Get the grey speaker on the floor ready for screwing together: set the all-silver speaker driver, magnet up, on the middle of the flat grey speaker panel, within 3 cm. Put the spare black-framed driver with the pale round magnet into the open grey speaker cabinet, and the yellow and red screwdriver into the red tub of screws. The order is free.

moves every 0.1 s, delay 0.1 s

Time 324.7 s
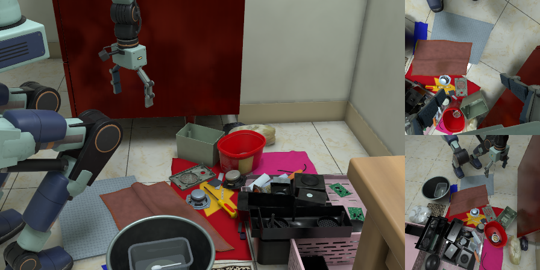C531 R441655570500600499424500565138e434497559

hold
R500503500
R500509500e500509500
R500514500e500515499
R500514500e500514499
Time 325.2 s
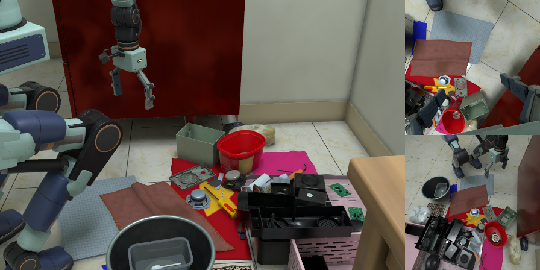C531 R441658570500600499424500565138e435499560

R500509500e500509500
Re500504500
hold
hold
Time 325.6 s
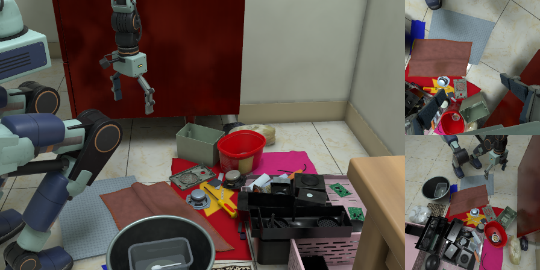C531 R441661570500600499424500565138e435504559

hold
R508505496500500500460
R517510491500500500460
R526515485500500500460
R534520481501500499460
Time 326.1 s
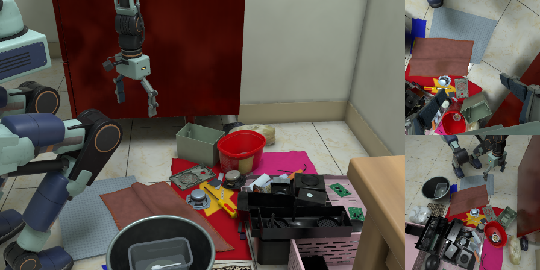C531 R445663568500600499424500565133e438506557

R539525478501500499460
R539528478501500499468
R538532479501500499500
R536534480
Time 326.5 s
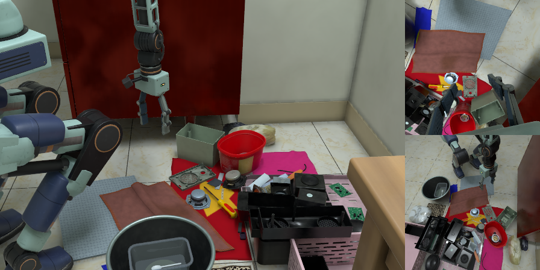C531 R461673559500600500424500565078e451516547

R535536480501500499500
R534537481502500498500
R533539481
R532539482
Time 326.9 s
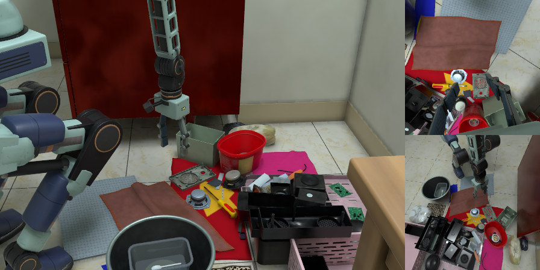C531 R476689551501600502424500565076e461534534

R530537484501500498500
R528535485
R521526489
R513517492
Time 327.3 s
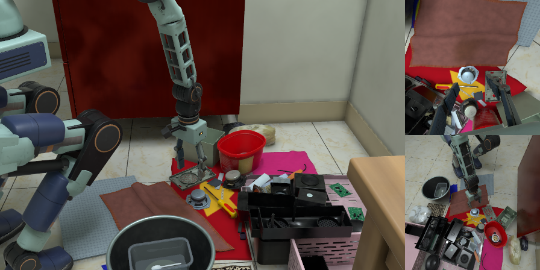C531 R489706543502600502424500565076e464553521

R507508496
hold
hold
hold
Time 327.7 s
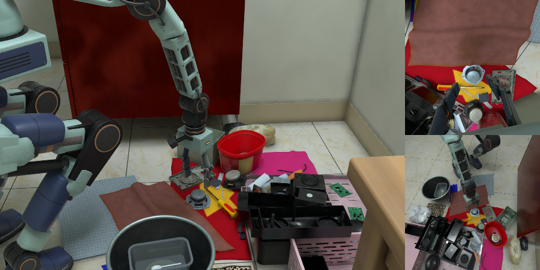C531 R492710541502600503424500565076e464559517

R500508502
R501517503
R501524504
R502527503501501499500
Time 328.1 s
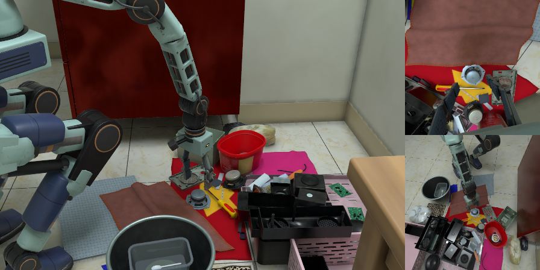C531 R493714542502600503424500565076e463563518

R501525502
R501520501
R501515501
R500512501
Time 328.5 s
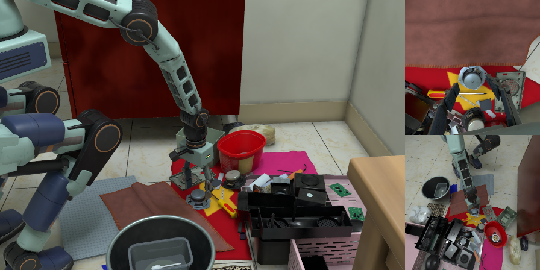C531 R493724543503600503424500565076e459576517

R501507500
hold
hold
R500500500500500500460
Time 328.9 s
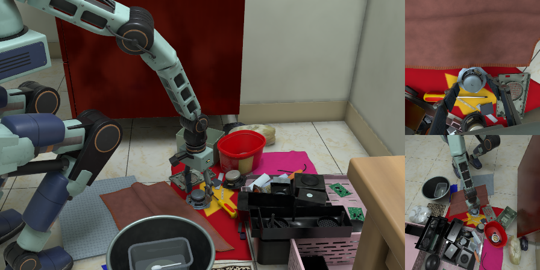C531 R493728543503600504424500565076e456581516

R500500500500500500460
R500500500500500500460
R500500500500500500460
R500500500500500500460
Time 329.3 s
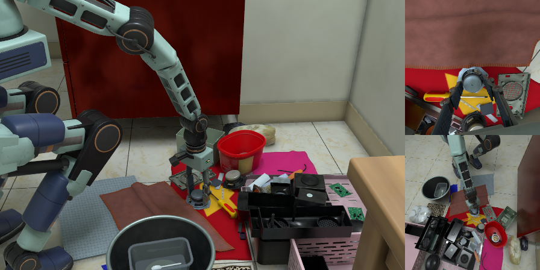C531 R493728543503600504424500565050e456581516

R500500500500500500490
R500500500500500500490
R500500500500500500490
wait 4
R496493500
R492485500500499500500
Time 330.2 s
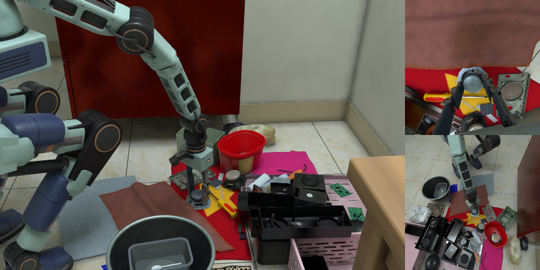C531 R493728543503600504424500565049e456581516

R491477506500495500500
R490473515500490500500
R492474525499486500500
R493479530499483500500
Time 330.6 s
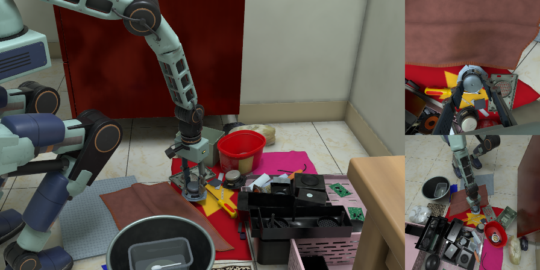C531 R490719546504600504420500559049e461568521

R494488535500482500500
R494496536500482500500
R494504536500482500500
R495509535500482499500
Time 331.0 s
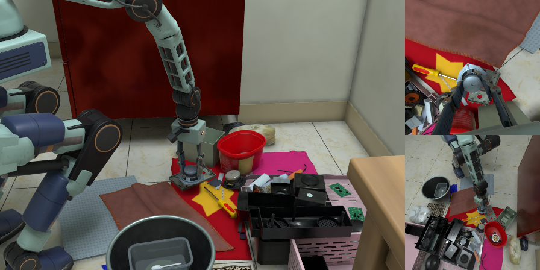C531 R487713560502600504407501536049e460564529

R496510528500487499500
R497508520501493499500
R499504511501497500500
hold
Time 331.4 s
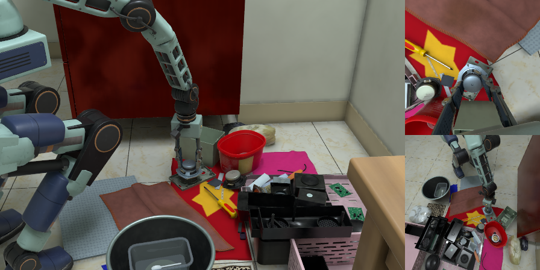C531 R485717573502600504401501517049e455572533

hold
hold
R500506502
R499513504
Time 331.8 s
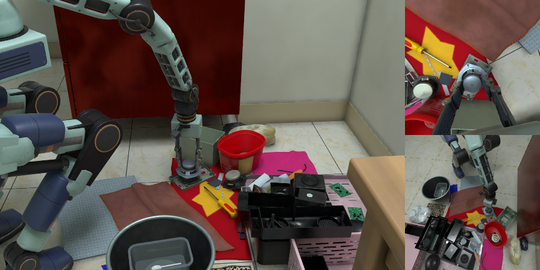C531 R485718574502600505401501516049e454573533

R498514503501500499500
R500511502501500499500
R501509501
R500508500
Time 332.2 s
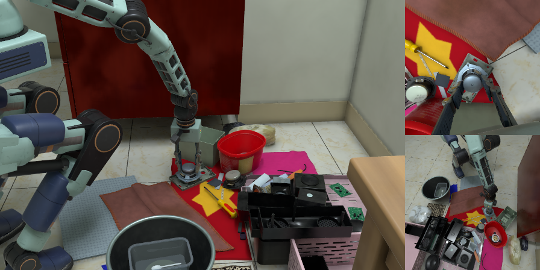C531 R484723575502600505401501516049e451580534

R500505500
hold
hold
hold
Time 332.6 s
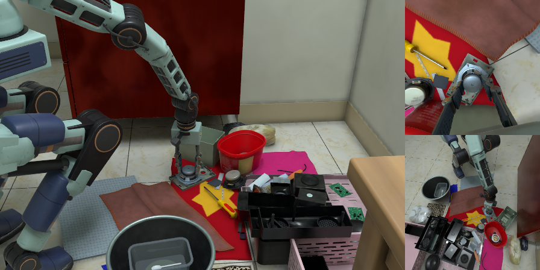C531 R484725575502600505401501516049e449583533

R500501500500500499518
hold
hold
hold
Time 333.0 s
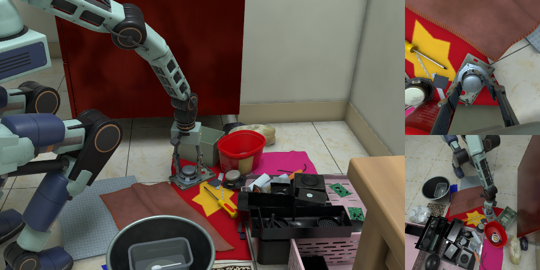C531 R484726575502600506401501516067e449583534

hold
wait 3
R500491499500500500512
R501482499500501500500
R508476498502504497500
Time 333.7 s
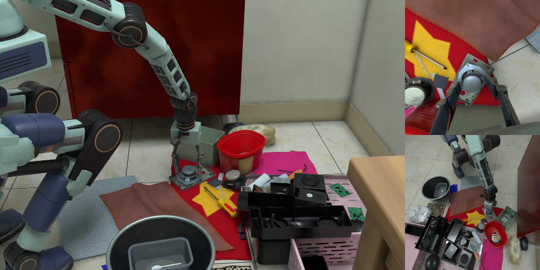C531 R484724575503600505401502516069e450581534

R511474495505507494500
R515475494507509492500
R518480493507510491500
R521484492507511490500
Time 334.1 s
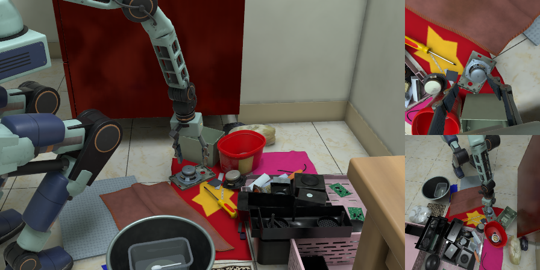C531 R489713573512599511404509526079e456565537

R523486491508511490500
R526491491508511490500
R528496491508512489500e482510523
R527502491507511489500e481518519
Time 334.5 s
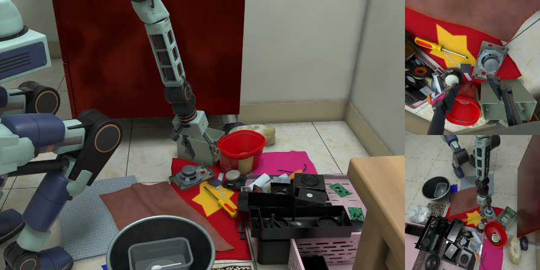C531 R499708569529594520412519543079e452559547

R527504491507510489500e483525513
R522506492505508492500
R515507494503505495500
R508505496
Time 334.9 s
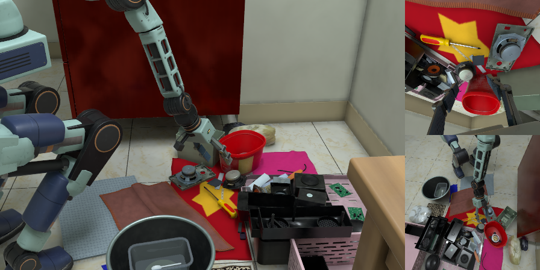C531 R511709565545586523422525558079e446567552

hold
hold
hold
hold
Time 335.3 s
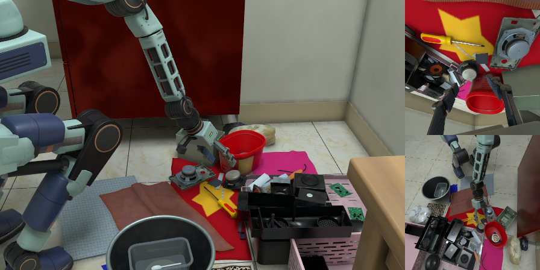C531 R513710564548585523424526560079e446569551

R506505498501503500500
R513511496502505501500
R516518499502504501500
R515521503
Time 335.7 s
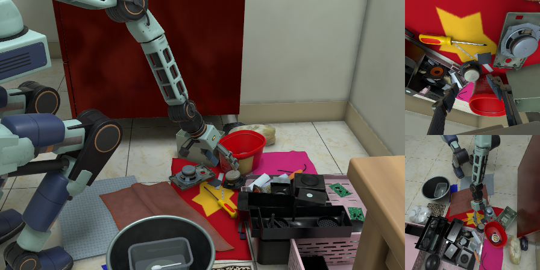C531 R517713563548585523427524564079e447572548

R512520504
R510516504
R507513504
R506510502
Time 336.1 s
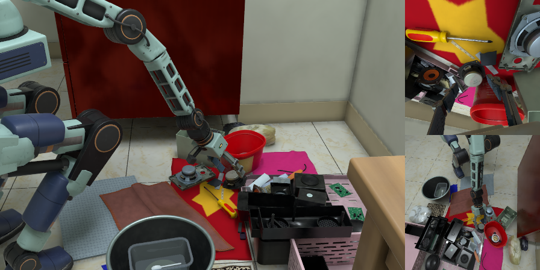C531 R522721565548585523427524564079e446585538

Re500510486
R502501500
hold
R500501500500500500460
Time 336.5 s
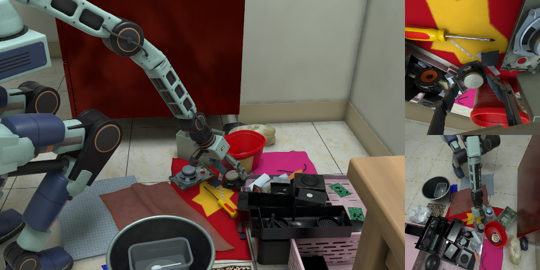C531 R523723566548585523427524564079e445590532

R500500500500501500460
R500500500500501500460
R500499500500500500460
R500500500500500500460
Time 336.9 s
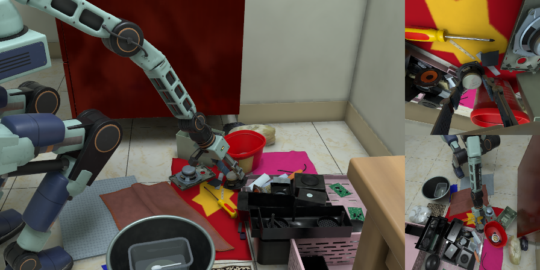C531 R523724566548585522428524565055e445590533

R500499500500500500490
R500500500500500500490
R501499501500500500490
hold
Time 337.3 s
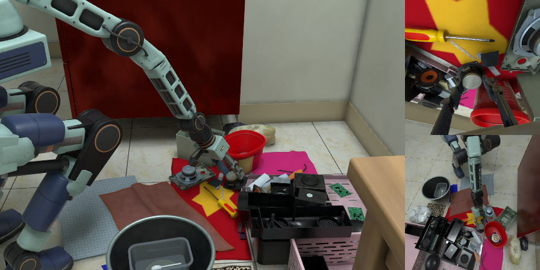C531 R523724566548585522428524565055e445590533

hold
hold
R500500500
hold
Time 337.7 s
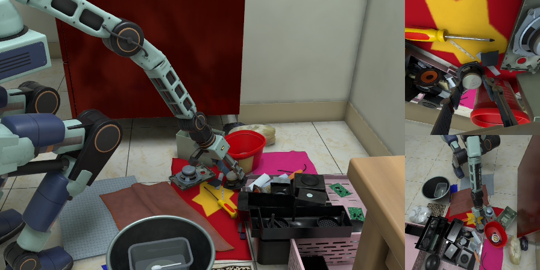C531 R523723566548585522427524565055e445590532

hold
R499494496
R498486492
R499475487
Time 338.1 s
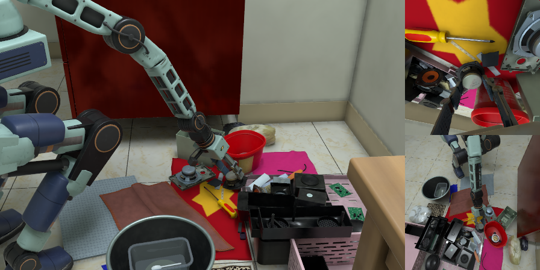C531 R522722564548585522428524565055e446588533

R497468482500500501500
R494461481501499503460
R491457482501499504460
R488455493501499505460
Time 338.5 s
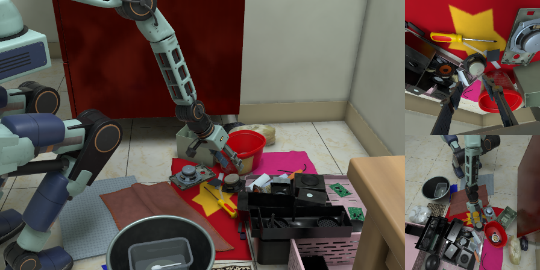C531 R521707557547585524427522564052e454568538

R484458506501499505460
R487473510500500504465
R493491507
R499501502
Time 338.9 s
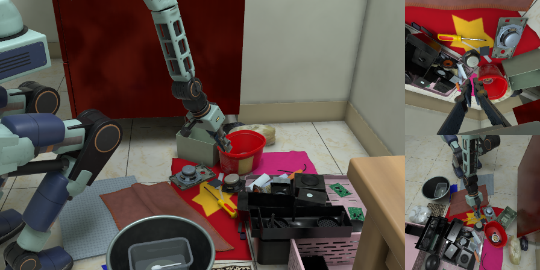C531 R516692558542587525426517564000e459547539

hold
hold
R499509499499499499540
R497520499498499498540
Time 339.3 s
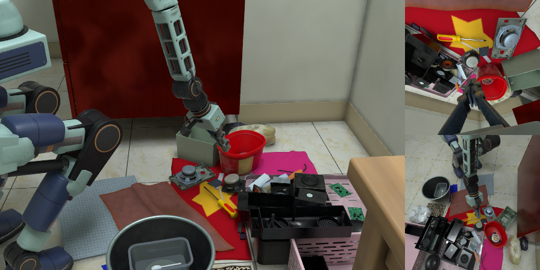C531 R516692558542588525425517564000e459547539

R495531498497498497540
R495535498496497495540
R495532498496498496540
R497522499498498497540
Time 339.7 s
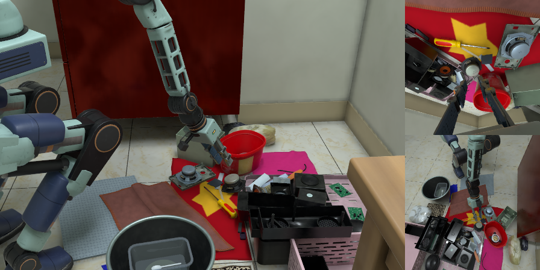C531 R513706557545587522424524560040e454560543

R499511499499499498533
hold
hold
hold
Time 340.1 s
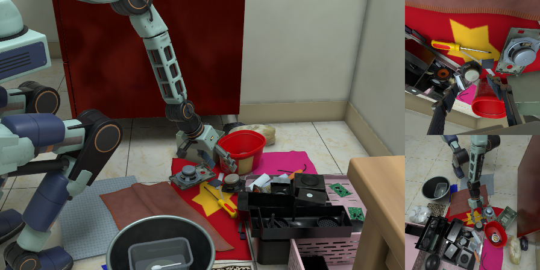C531 R513710557546586521424527559080e451567545

R504506502
R509513503
R513520504
R515522505
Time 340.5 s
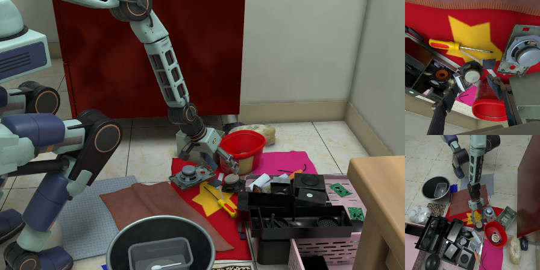C531 R516714558546586521424527559080e450571543

R512520504
R509516504
R507513504
R506510502
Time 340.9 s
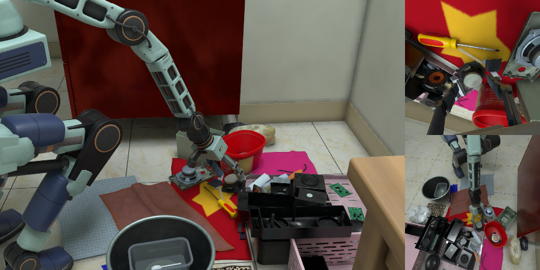C531 R521723560546586521424526559080e448584535

R504505500500500499500
hold
hold
R500500501500500500460
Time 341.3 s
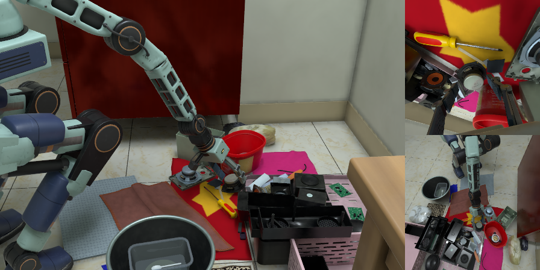C531 R522724561547586521424527559080e447589531

R500500500500500500460
R500500500500500500460
R500500500500500500460
R501500500500500500460
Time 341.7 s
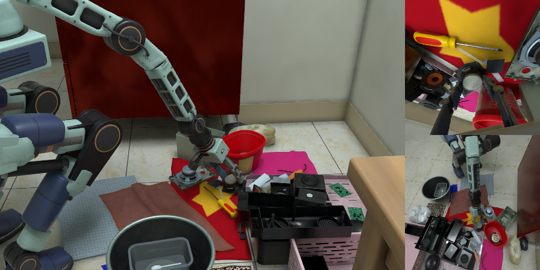C531 R522725561547586521424527559055e447589531

R500500500500500500490
R500500500500500500490
R500500500500500500490
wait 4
R499492500
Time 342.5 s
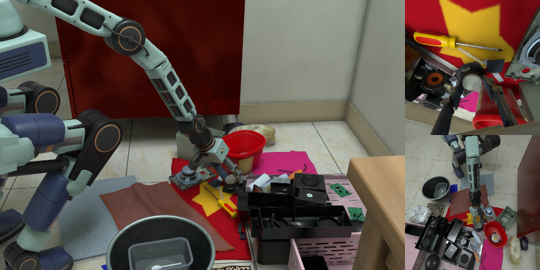C531 R522725561547586521424527559055e446589532

R497483499
R496470499
R493460498
R493450497
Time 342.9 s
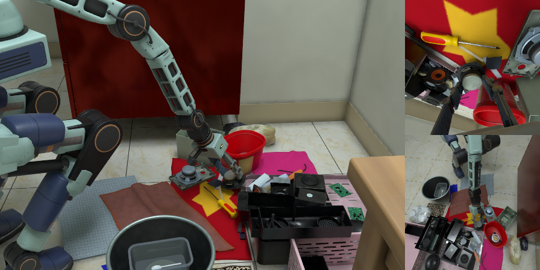C531 R520718560547586521424527559055e450579538

R491447499
R487450509500500502500
R484456521502500504500
R481466535503500505500
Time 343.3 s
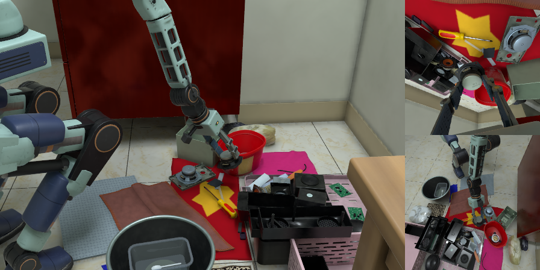C531 R516696561546586521424527559055e453553548

R479479544503500506500
R477493549503500506500
R477501552504500506500
R477508551504501506500
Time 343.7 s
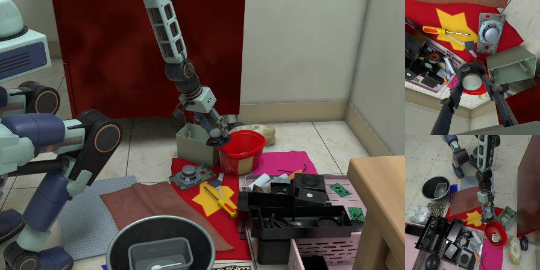C531 R507686578539589524422518561055e451541553

R479512548504501506500
R480515546504500506500
R482516541503500505500
R486513531502500503500
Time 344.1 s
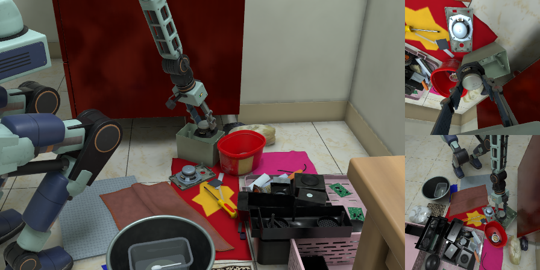C531 R498692599531591528422507562055e447548556

R491508519502500501500
R496503510
hold
R500499500
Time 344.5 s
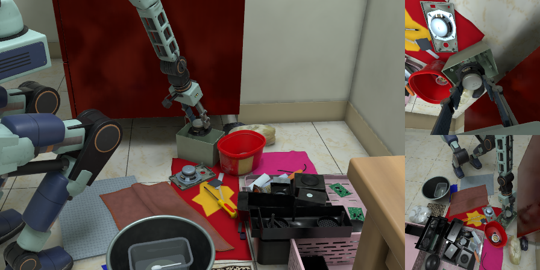C531 R493696609528591530422504562055e444554558

hold
R500501500
R501509501500500499500
R501518503
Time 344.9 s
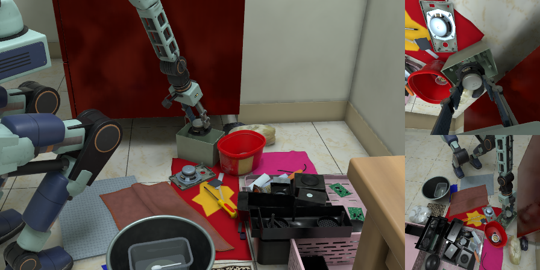C531 R493696609528591531422503562055e445555558

R501526502499499498500
R501529501
R500532500
R500531500
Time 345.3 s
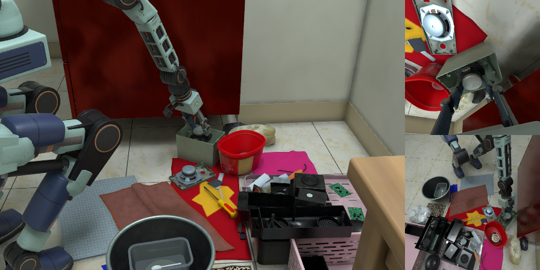C531 R494707610530591530421506562055e441568557

R500526499
R500519499
R501513501
R501510500
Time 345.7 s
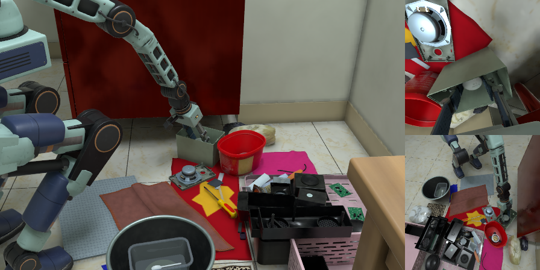C531 R494719610530591530421506562055e437584551

R500505499500500499500
R500501500
hold
hold
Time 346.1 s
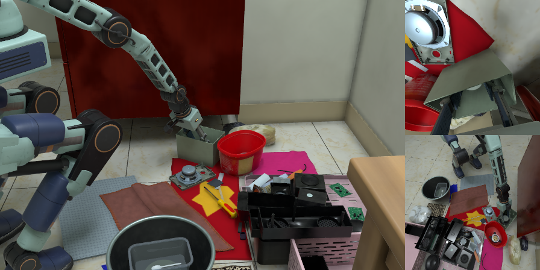C531 R494721610530590530421506562055e434589550

R500501500500500500514
hold
hold
R500500500
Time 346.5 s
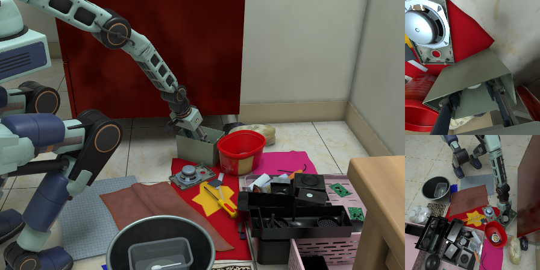C531 R494721610530591530421506562063e434590549

hold
hold
R498491499
R496480498
R496467495498496499500
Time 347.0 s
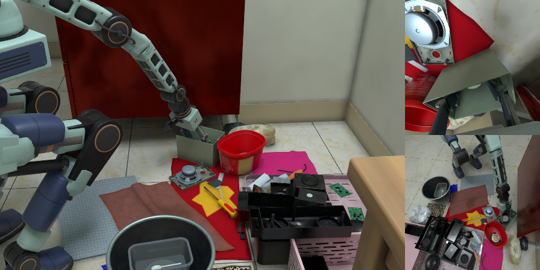C531 R493720610530590530421506562069e435586551

R493462492495491499460
R494461491493487499460
R494464488492484499460
R496467483491483499500
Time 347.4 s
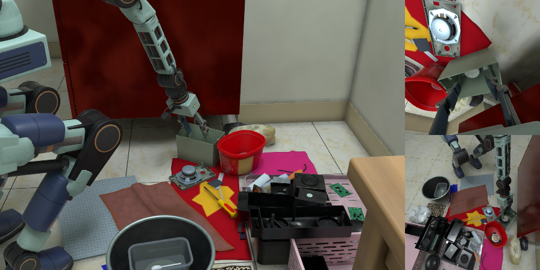C531 R491705607529591529415511552069e442562559

R497472479491483499500
R500480473491482499500
R502490467491483498460
R504501465491483498466
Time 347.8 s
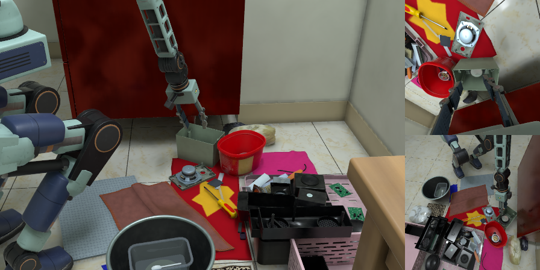C531 R490692597525594524405518526052e447546557

R505508465492483499500
R505514465492483499500
R505517467492483498500
R505519469491483498500
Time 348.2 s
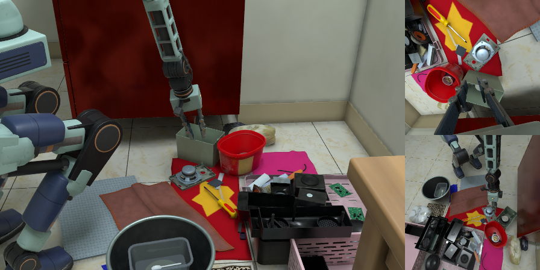C531 R492695582521596518402522498027e452545550

R505521469491484498500
R505522470492484498500
R504522471492484498500
R505523471492484497500
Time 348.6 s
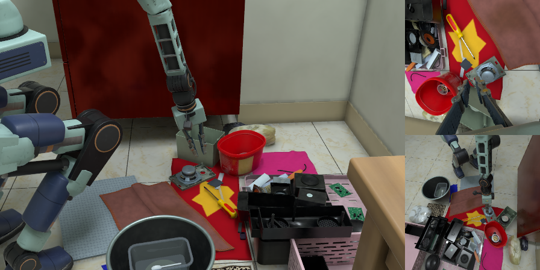C531 R494704568520597511407523471018e455553544

R505524472493486498500
R503520477496491499500
R503514483498496499500
R502507492
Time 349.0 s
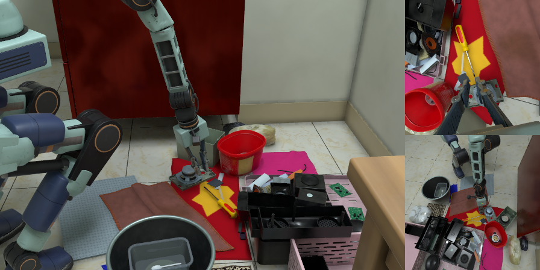C531 R496714556521598506416521450018e456562539

hold
R500500500500500500500
hold
hold
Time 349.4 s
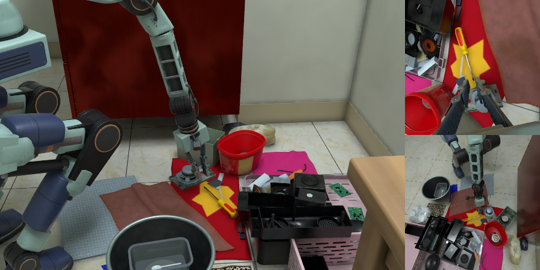C531 R496716554521598506416521449018e456564538

R502508500
R505517501
R506524501
R508526501
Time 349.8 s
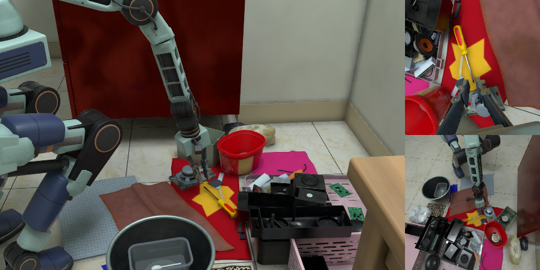C531 R498721555521598505416521449018e456569534

R507524500
R506519500
R504515501
R503512500
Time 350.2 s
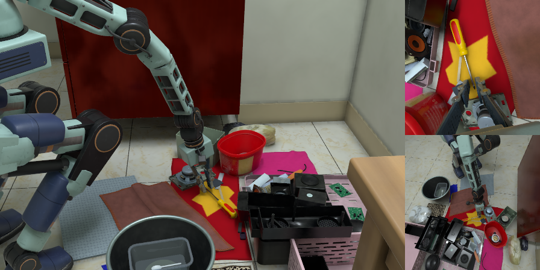C531 R500730555521598505416520449018e453584525

R502507500
hold
R500503500500500499482
hold
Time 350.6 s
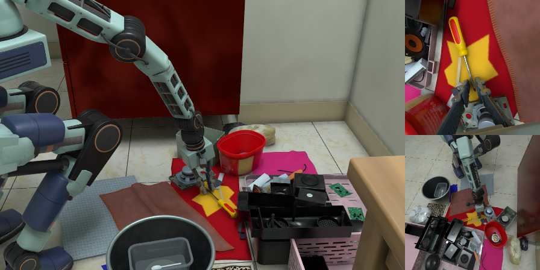C531 R501732555520598505416520449018e450588523

hold
hold
hold
hold
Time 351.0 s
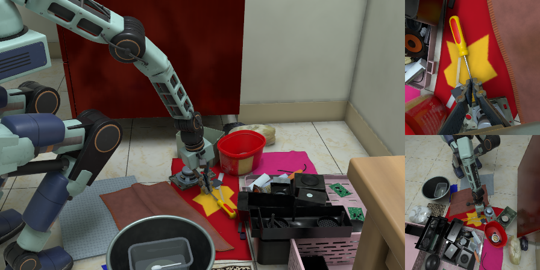C531 R501732555521598505416521449003e450589523

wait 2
R499493501
R496484501
R494472499502500500500
R490463498503501500500
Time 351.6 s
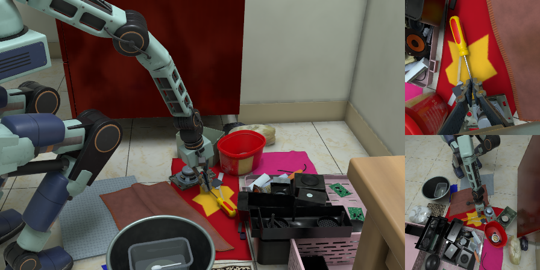C531 R500729555522597506417522449003e453583526

R487454498507504501500
R487449497511508501500
R489446497513509501500
R491446500514509500500
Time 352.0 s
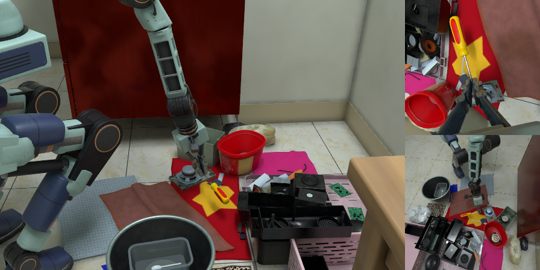C531 R496710554523596516414528458003e454558543

R493447504514509500500
R495446507515509500500
R497447512515508500500e505459489
R501449517515508500500
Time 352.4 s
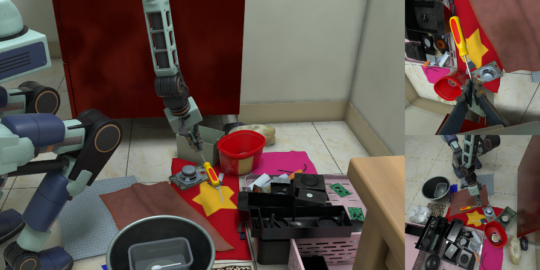C531 R493686556527591533409535477003e456537544

R508454525515508500500
R514461533516508500500
R520470540516508500500
R523478543515508499500
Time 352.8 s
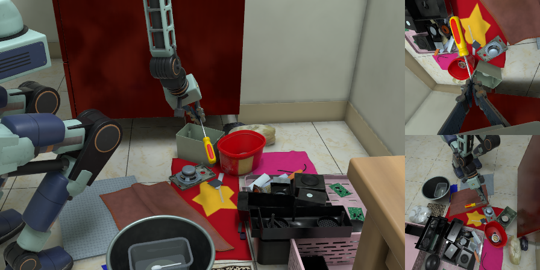C531 R496666566533581549408539498003e457523539

R525484546515509499500
R526489547515509499500
R526495546515508499500
R526501547515508499500
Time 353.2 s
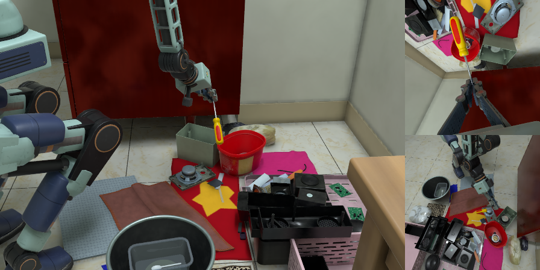C531 R506659586540568561409537518003e458525537

R524506544512507499500
R520510537508505499500
R513513524
R505515510501501500500
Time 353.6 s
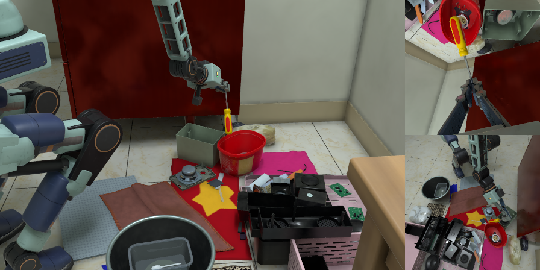C531 R517661605547556568412533533003e459539539

R501510502
R500504500
hold
hold
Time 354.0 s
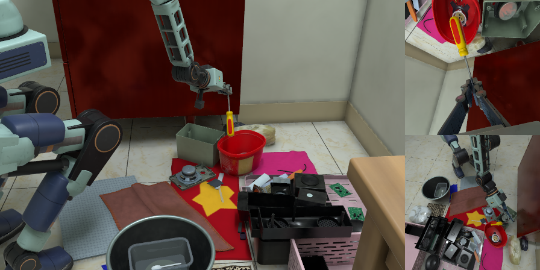C531 R518665607548555568412533535003e458544540

R500509499
R500518499
R500525499
R500529499
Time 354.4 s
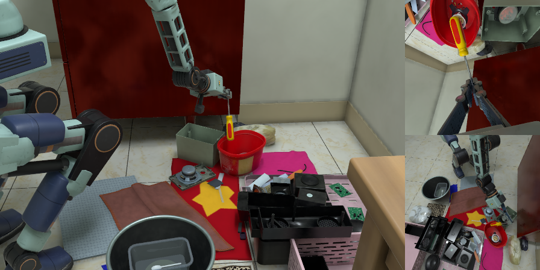C531 R518670607547556568412533534003e458548540

R500532499499501500500
R500531500
R500530500
R500530500
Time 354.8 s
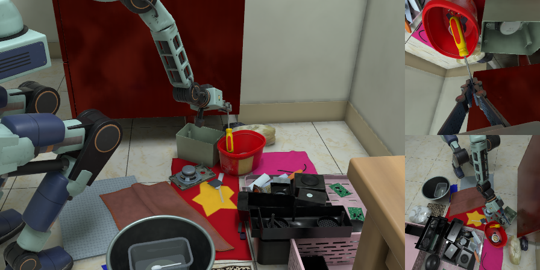C531 R519684607548556568412533535003e455563539

R500530499
R499528499
R499522500
R500516500
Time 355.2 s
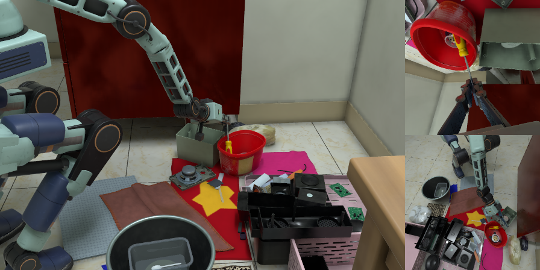C531 R518697607548556568412533535003e450579537

R500512500
R500510500
R500505500
hold
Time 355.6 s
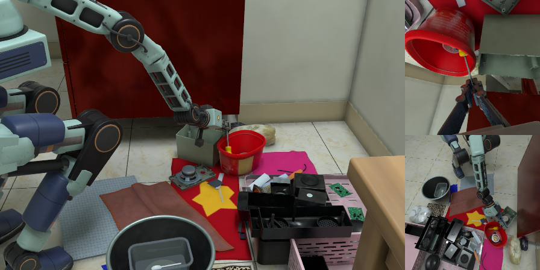C531 R518702607548556568412533535003e445587536

hold
R500500500500500500516
hold
hold
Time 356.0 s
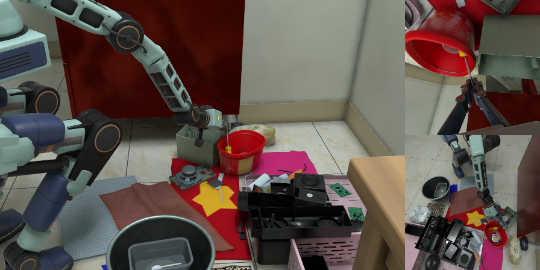C531 R518702607548556568412533535007e445588536

hold
hold
hold
hold
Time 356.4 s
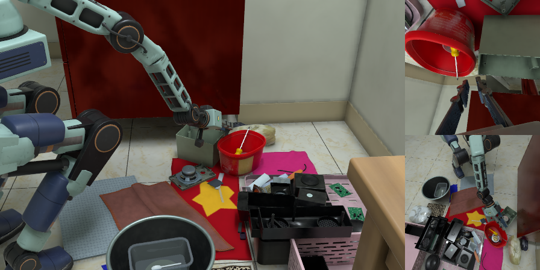C531 R518702607548556568412533535022e445588536

hold
hold
hold
R496496494
R492491486500500500528
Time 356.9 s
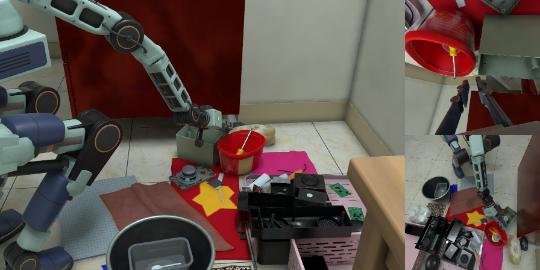C531 R518702607548556568412533535022e445588536

R490487476500503502500
R490488467499507505500
R494493464498510508500
R497499463497512511500
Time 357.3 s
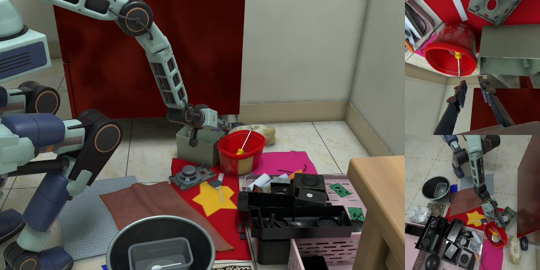C531 R514697597550558565413531539040e453574535

R499504462497514511500
R500506462498515511500
R500510463498514511500
R500514464497514511500
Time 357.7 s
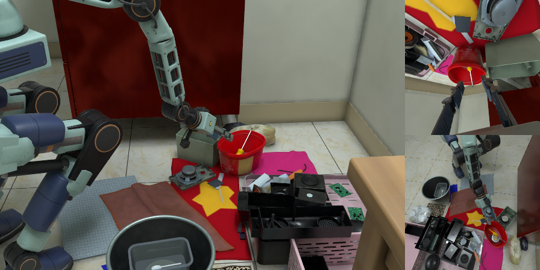C531 R513698581552568552419519556050e458565531

R500518466497514511500
R500520468497514511500
R500521469497514511500
R499522471497514511500
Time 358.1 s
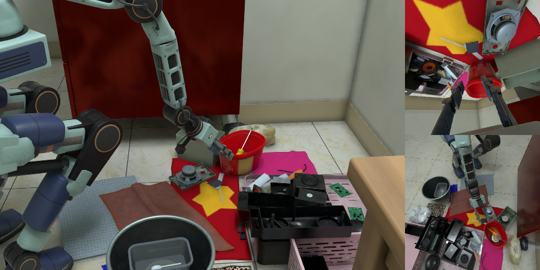C531 R513705566549578538430509571050e460565526

R500524471498514511500
R499526472498513510500
R500526478498510507500
R500527486498507505500
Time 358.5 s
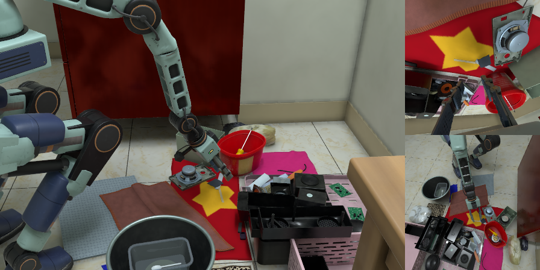C531 R513715553542587526446501584050e460571521

R500522493
R500514498
R500506500
R500502500
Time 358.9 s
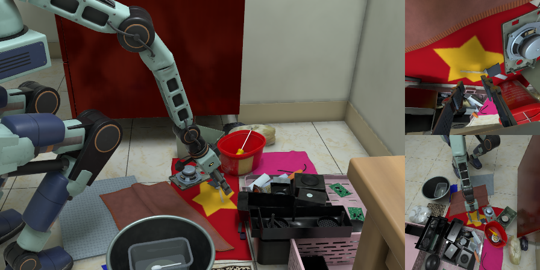C531 R513725549540589522451500587050e456581519

R500500500500500500500
R500500500
hold
hold
hold
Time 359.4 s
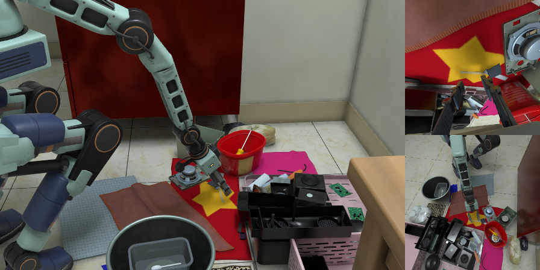C531 R513725549540589522451500587050e455582519

R500501500
hold
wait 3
Re500499505
hold
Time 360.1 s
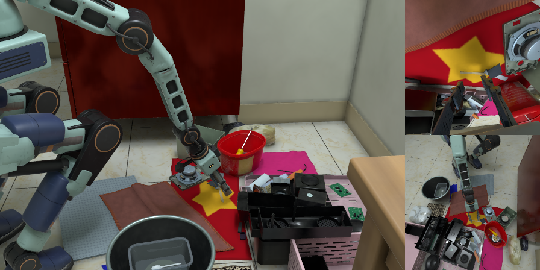C531 R513726549540589522451500587050e455582518

R500500501e498499509
Re497500510
R499502501500499500500
R499504499500498501500
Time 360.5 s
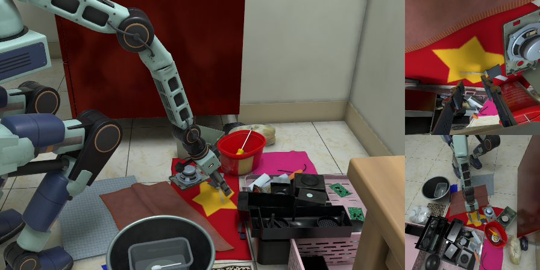C531 R513726549540589522451500587050e455582522

R498505499501498501500
R499505499501498501500
R499505499500498501500
R500504499500498500500
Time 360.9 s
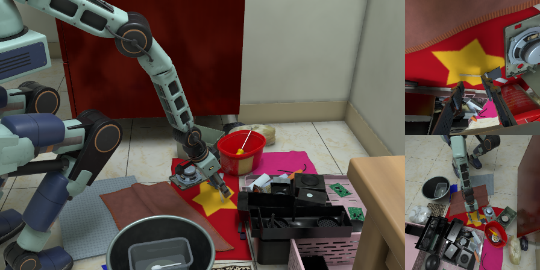C531 R512728549538589524448499586050e454584518

R499505499
R499505499
R500505499
R500506499e495507499
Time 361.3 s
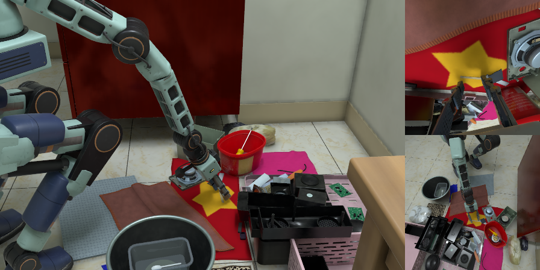C531 R512730549537589525447499585050e453587515

R499506499e494506510
R499503501e494503518
R499502502e495502514
R500500500e502501493
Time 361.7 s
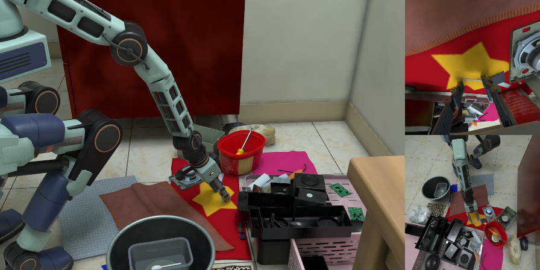C531 R512732548538589525447499585050e451589519

Re503500488
hold
hold
R500500500
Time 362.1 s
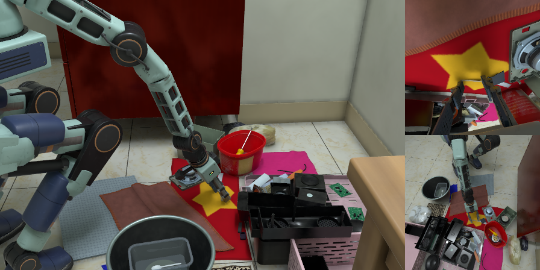C531 R512732548538589524447499585050e451589517

hold
R500500501
hold
hold
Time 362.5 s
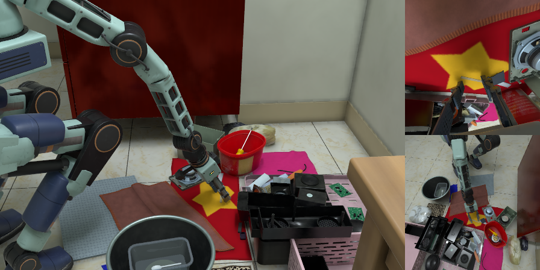C531 R512732548537589525447499585050e451589517

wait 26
R498501500500498501500
R496501500500497501500
R495501500500497500500
R494501501500496500496
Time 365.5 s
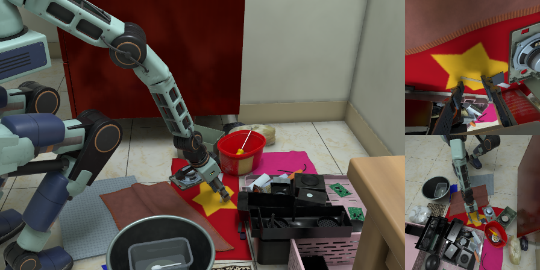C531 R512732549536590525445499584050e451590515

R494501500500495501500
R495501498499496502490
R495501497499496501500
R494501498500496501497
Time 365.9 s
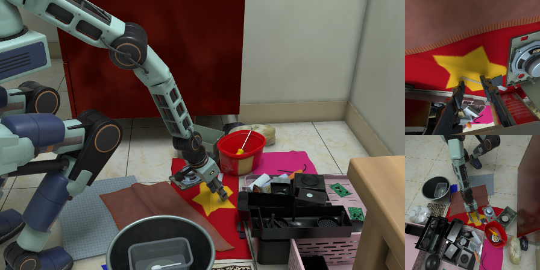C531 R510732548534590527440499580041e452589513

R495502498500496501500
R495501498499496501496
R494501498499495502500e502500489
R494501498499495501496e501501490
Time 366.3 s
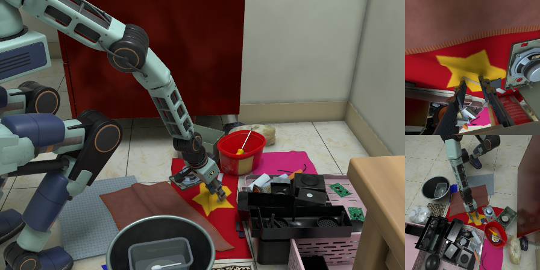C531 R509732548532590528435499576034e453589509

R495501498499496501500e501499499
R495501499500496501496e501497508
R495502499500496502500e501497511
R495501499499496502496e501497511
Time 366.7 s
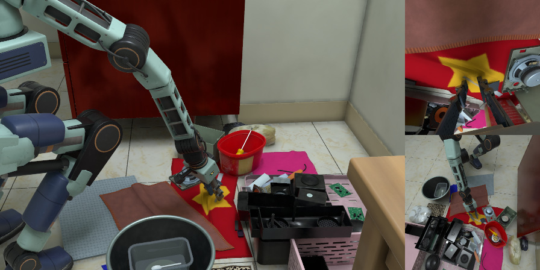C531 R507732548529591530430499571026e453589509

R495501499498496501500e500497510
R495501500499495501496e499498509
R496501500499495501500
R497501500499496501500
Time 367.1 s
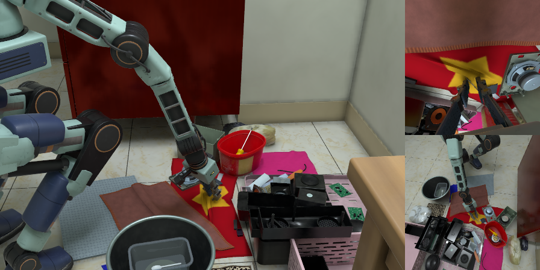C531 R506732547526592531425499566019e453588512

hold
hold
hold
R500501498499500500494
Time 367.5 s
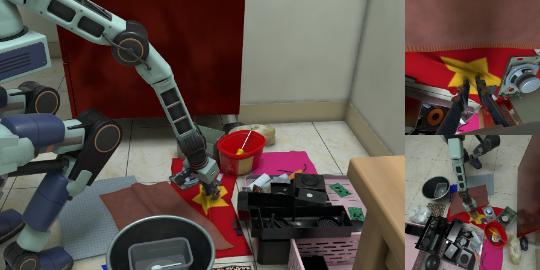C531 R506732548525592531423499564019e453588514

R501501497500500500490
R502501497
R502501497500500500497
R502501497
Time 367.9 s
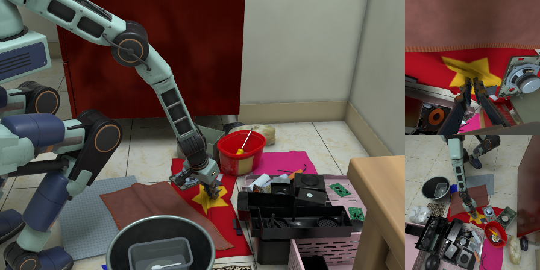C531 R506732547525592531423499564009e453588514

R502501498
hold
R501500499499500500500
R501500499499500500495
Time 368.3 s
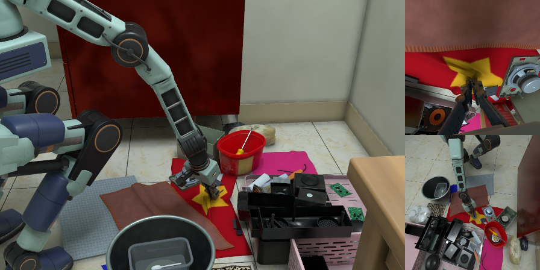C531 R506732546525592531423499564004e452589514

hold
R501500500
R501500499
hold
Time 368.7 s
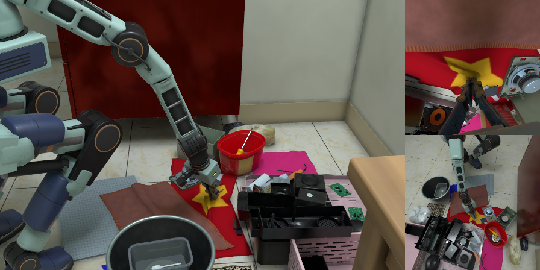C531 R507732546524592530423499564001e452589515

hold
hold
hold
R501498499499497498500
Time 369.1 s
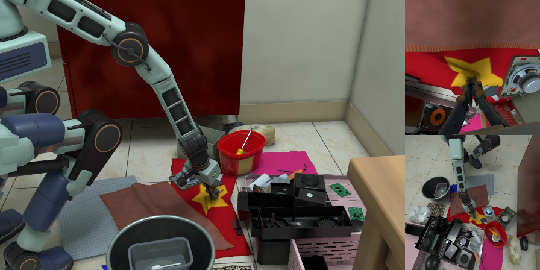C531 R507732546524592530423499564001e452589515

R501495499498493497500
R501494500497489496500
R500496499497487494500
R501498497497486494500
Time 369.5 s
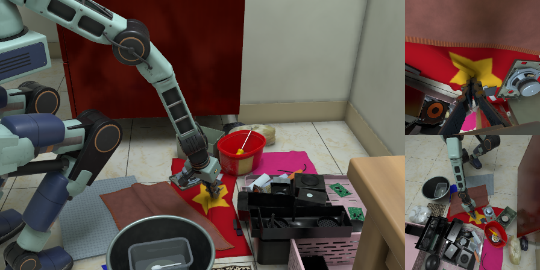C531 R507730546526592531416505554001e454587513

R502499496496486494500
R502502496496489495500
R502504497498492496500
R501503498
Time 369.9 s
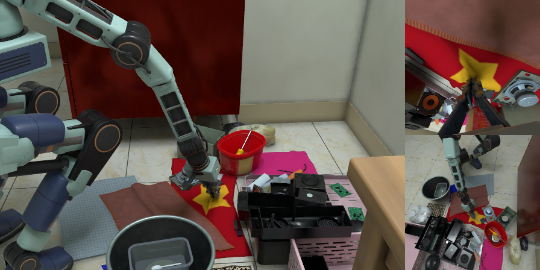C531 R507731545527591532408514537001e455587508

R500502498499499499500
hold
hold
R503499498499500500510
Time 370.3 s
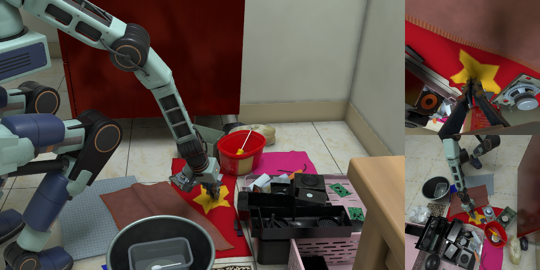C531 R507731545527591532408516535001e454588508

R505498497499501500504
R505498499
R504499499499500500500
R504499499499500499504
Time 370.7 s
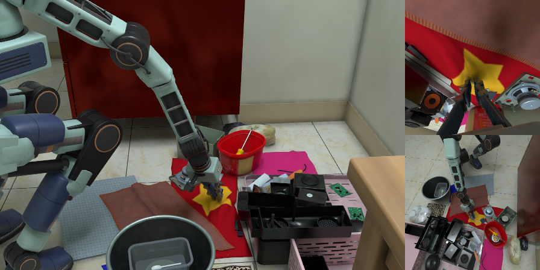C531 R509731544528591531408516535010e454588509

R504499498500500499508
R504499498500500499500
R504499498499500499503
R504499498499500499500
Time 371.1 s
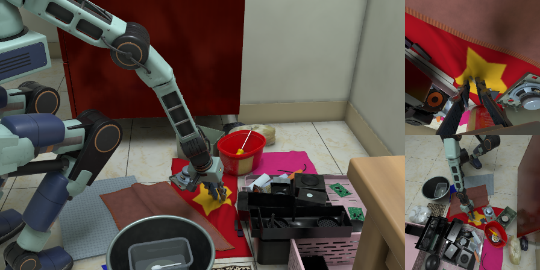C531 R511730543529591530408518535019e454588509

R504499498500500499500
R503499499500500499500
hold
hold
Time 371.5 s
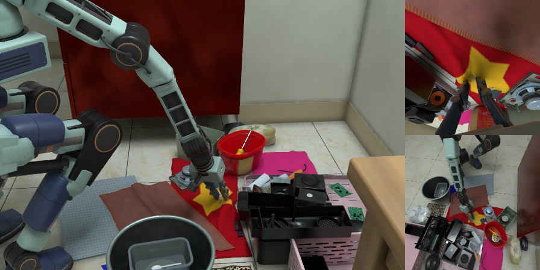C531 R512730543530591530408519535021e454588509

hold
R500493499
R498486498500500500540e510487466
R497481498500501500540e506491445
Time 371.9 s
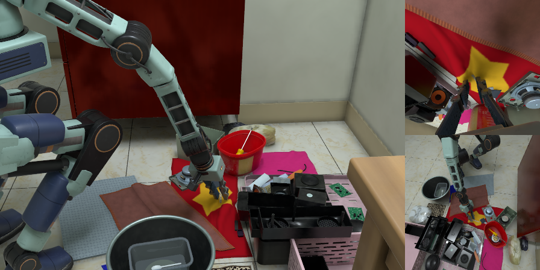C531 R512728542530591529408519535021e455586507

R497478499500500500540e500495445
R498476500501499500540e500492460
R496475499501500500539e501488468
R490468497
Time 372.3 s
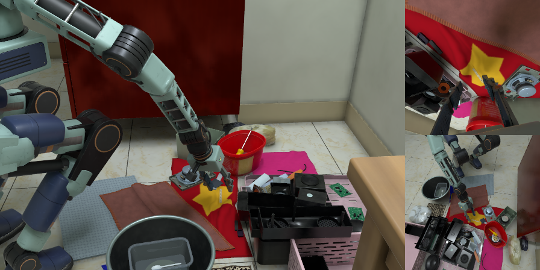C531 R511718542530591529408519535065e456583486

R486457495
R484454494
R484459493
R487469495
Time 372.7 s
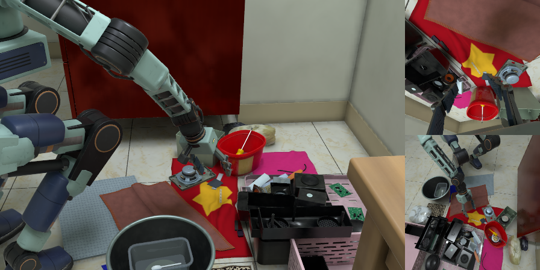C531 R505700540531590529409520535082e455574468

R490481497
R494491499
hold
hold
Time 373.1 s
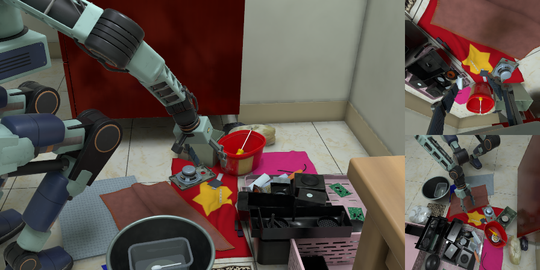C531 R502692538531591529409520535082e455567460

hold
hold
R500500500
hold
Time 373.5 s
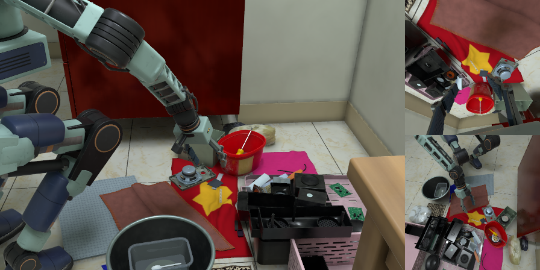C531 R502692538530591529408519535082e455567460

hold
hold
hold
hold
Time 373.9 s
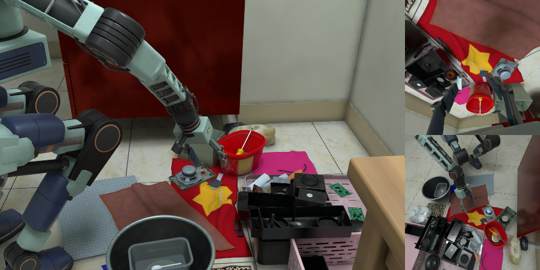C531 R502692538530591529408519535082e455567461

done
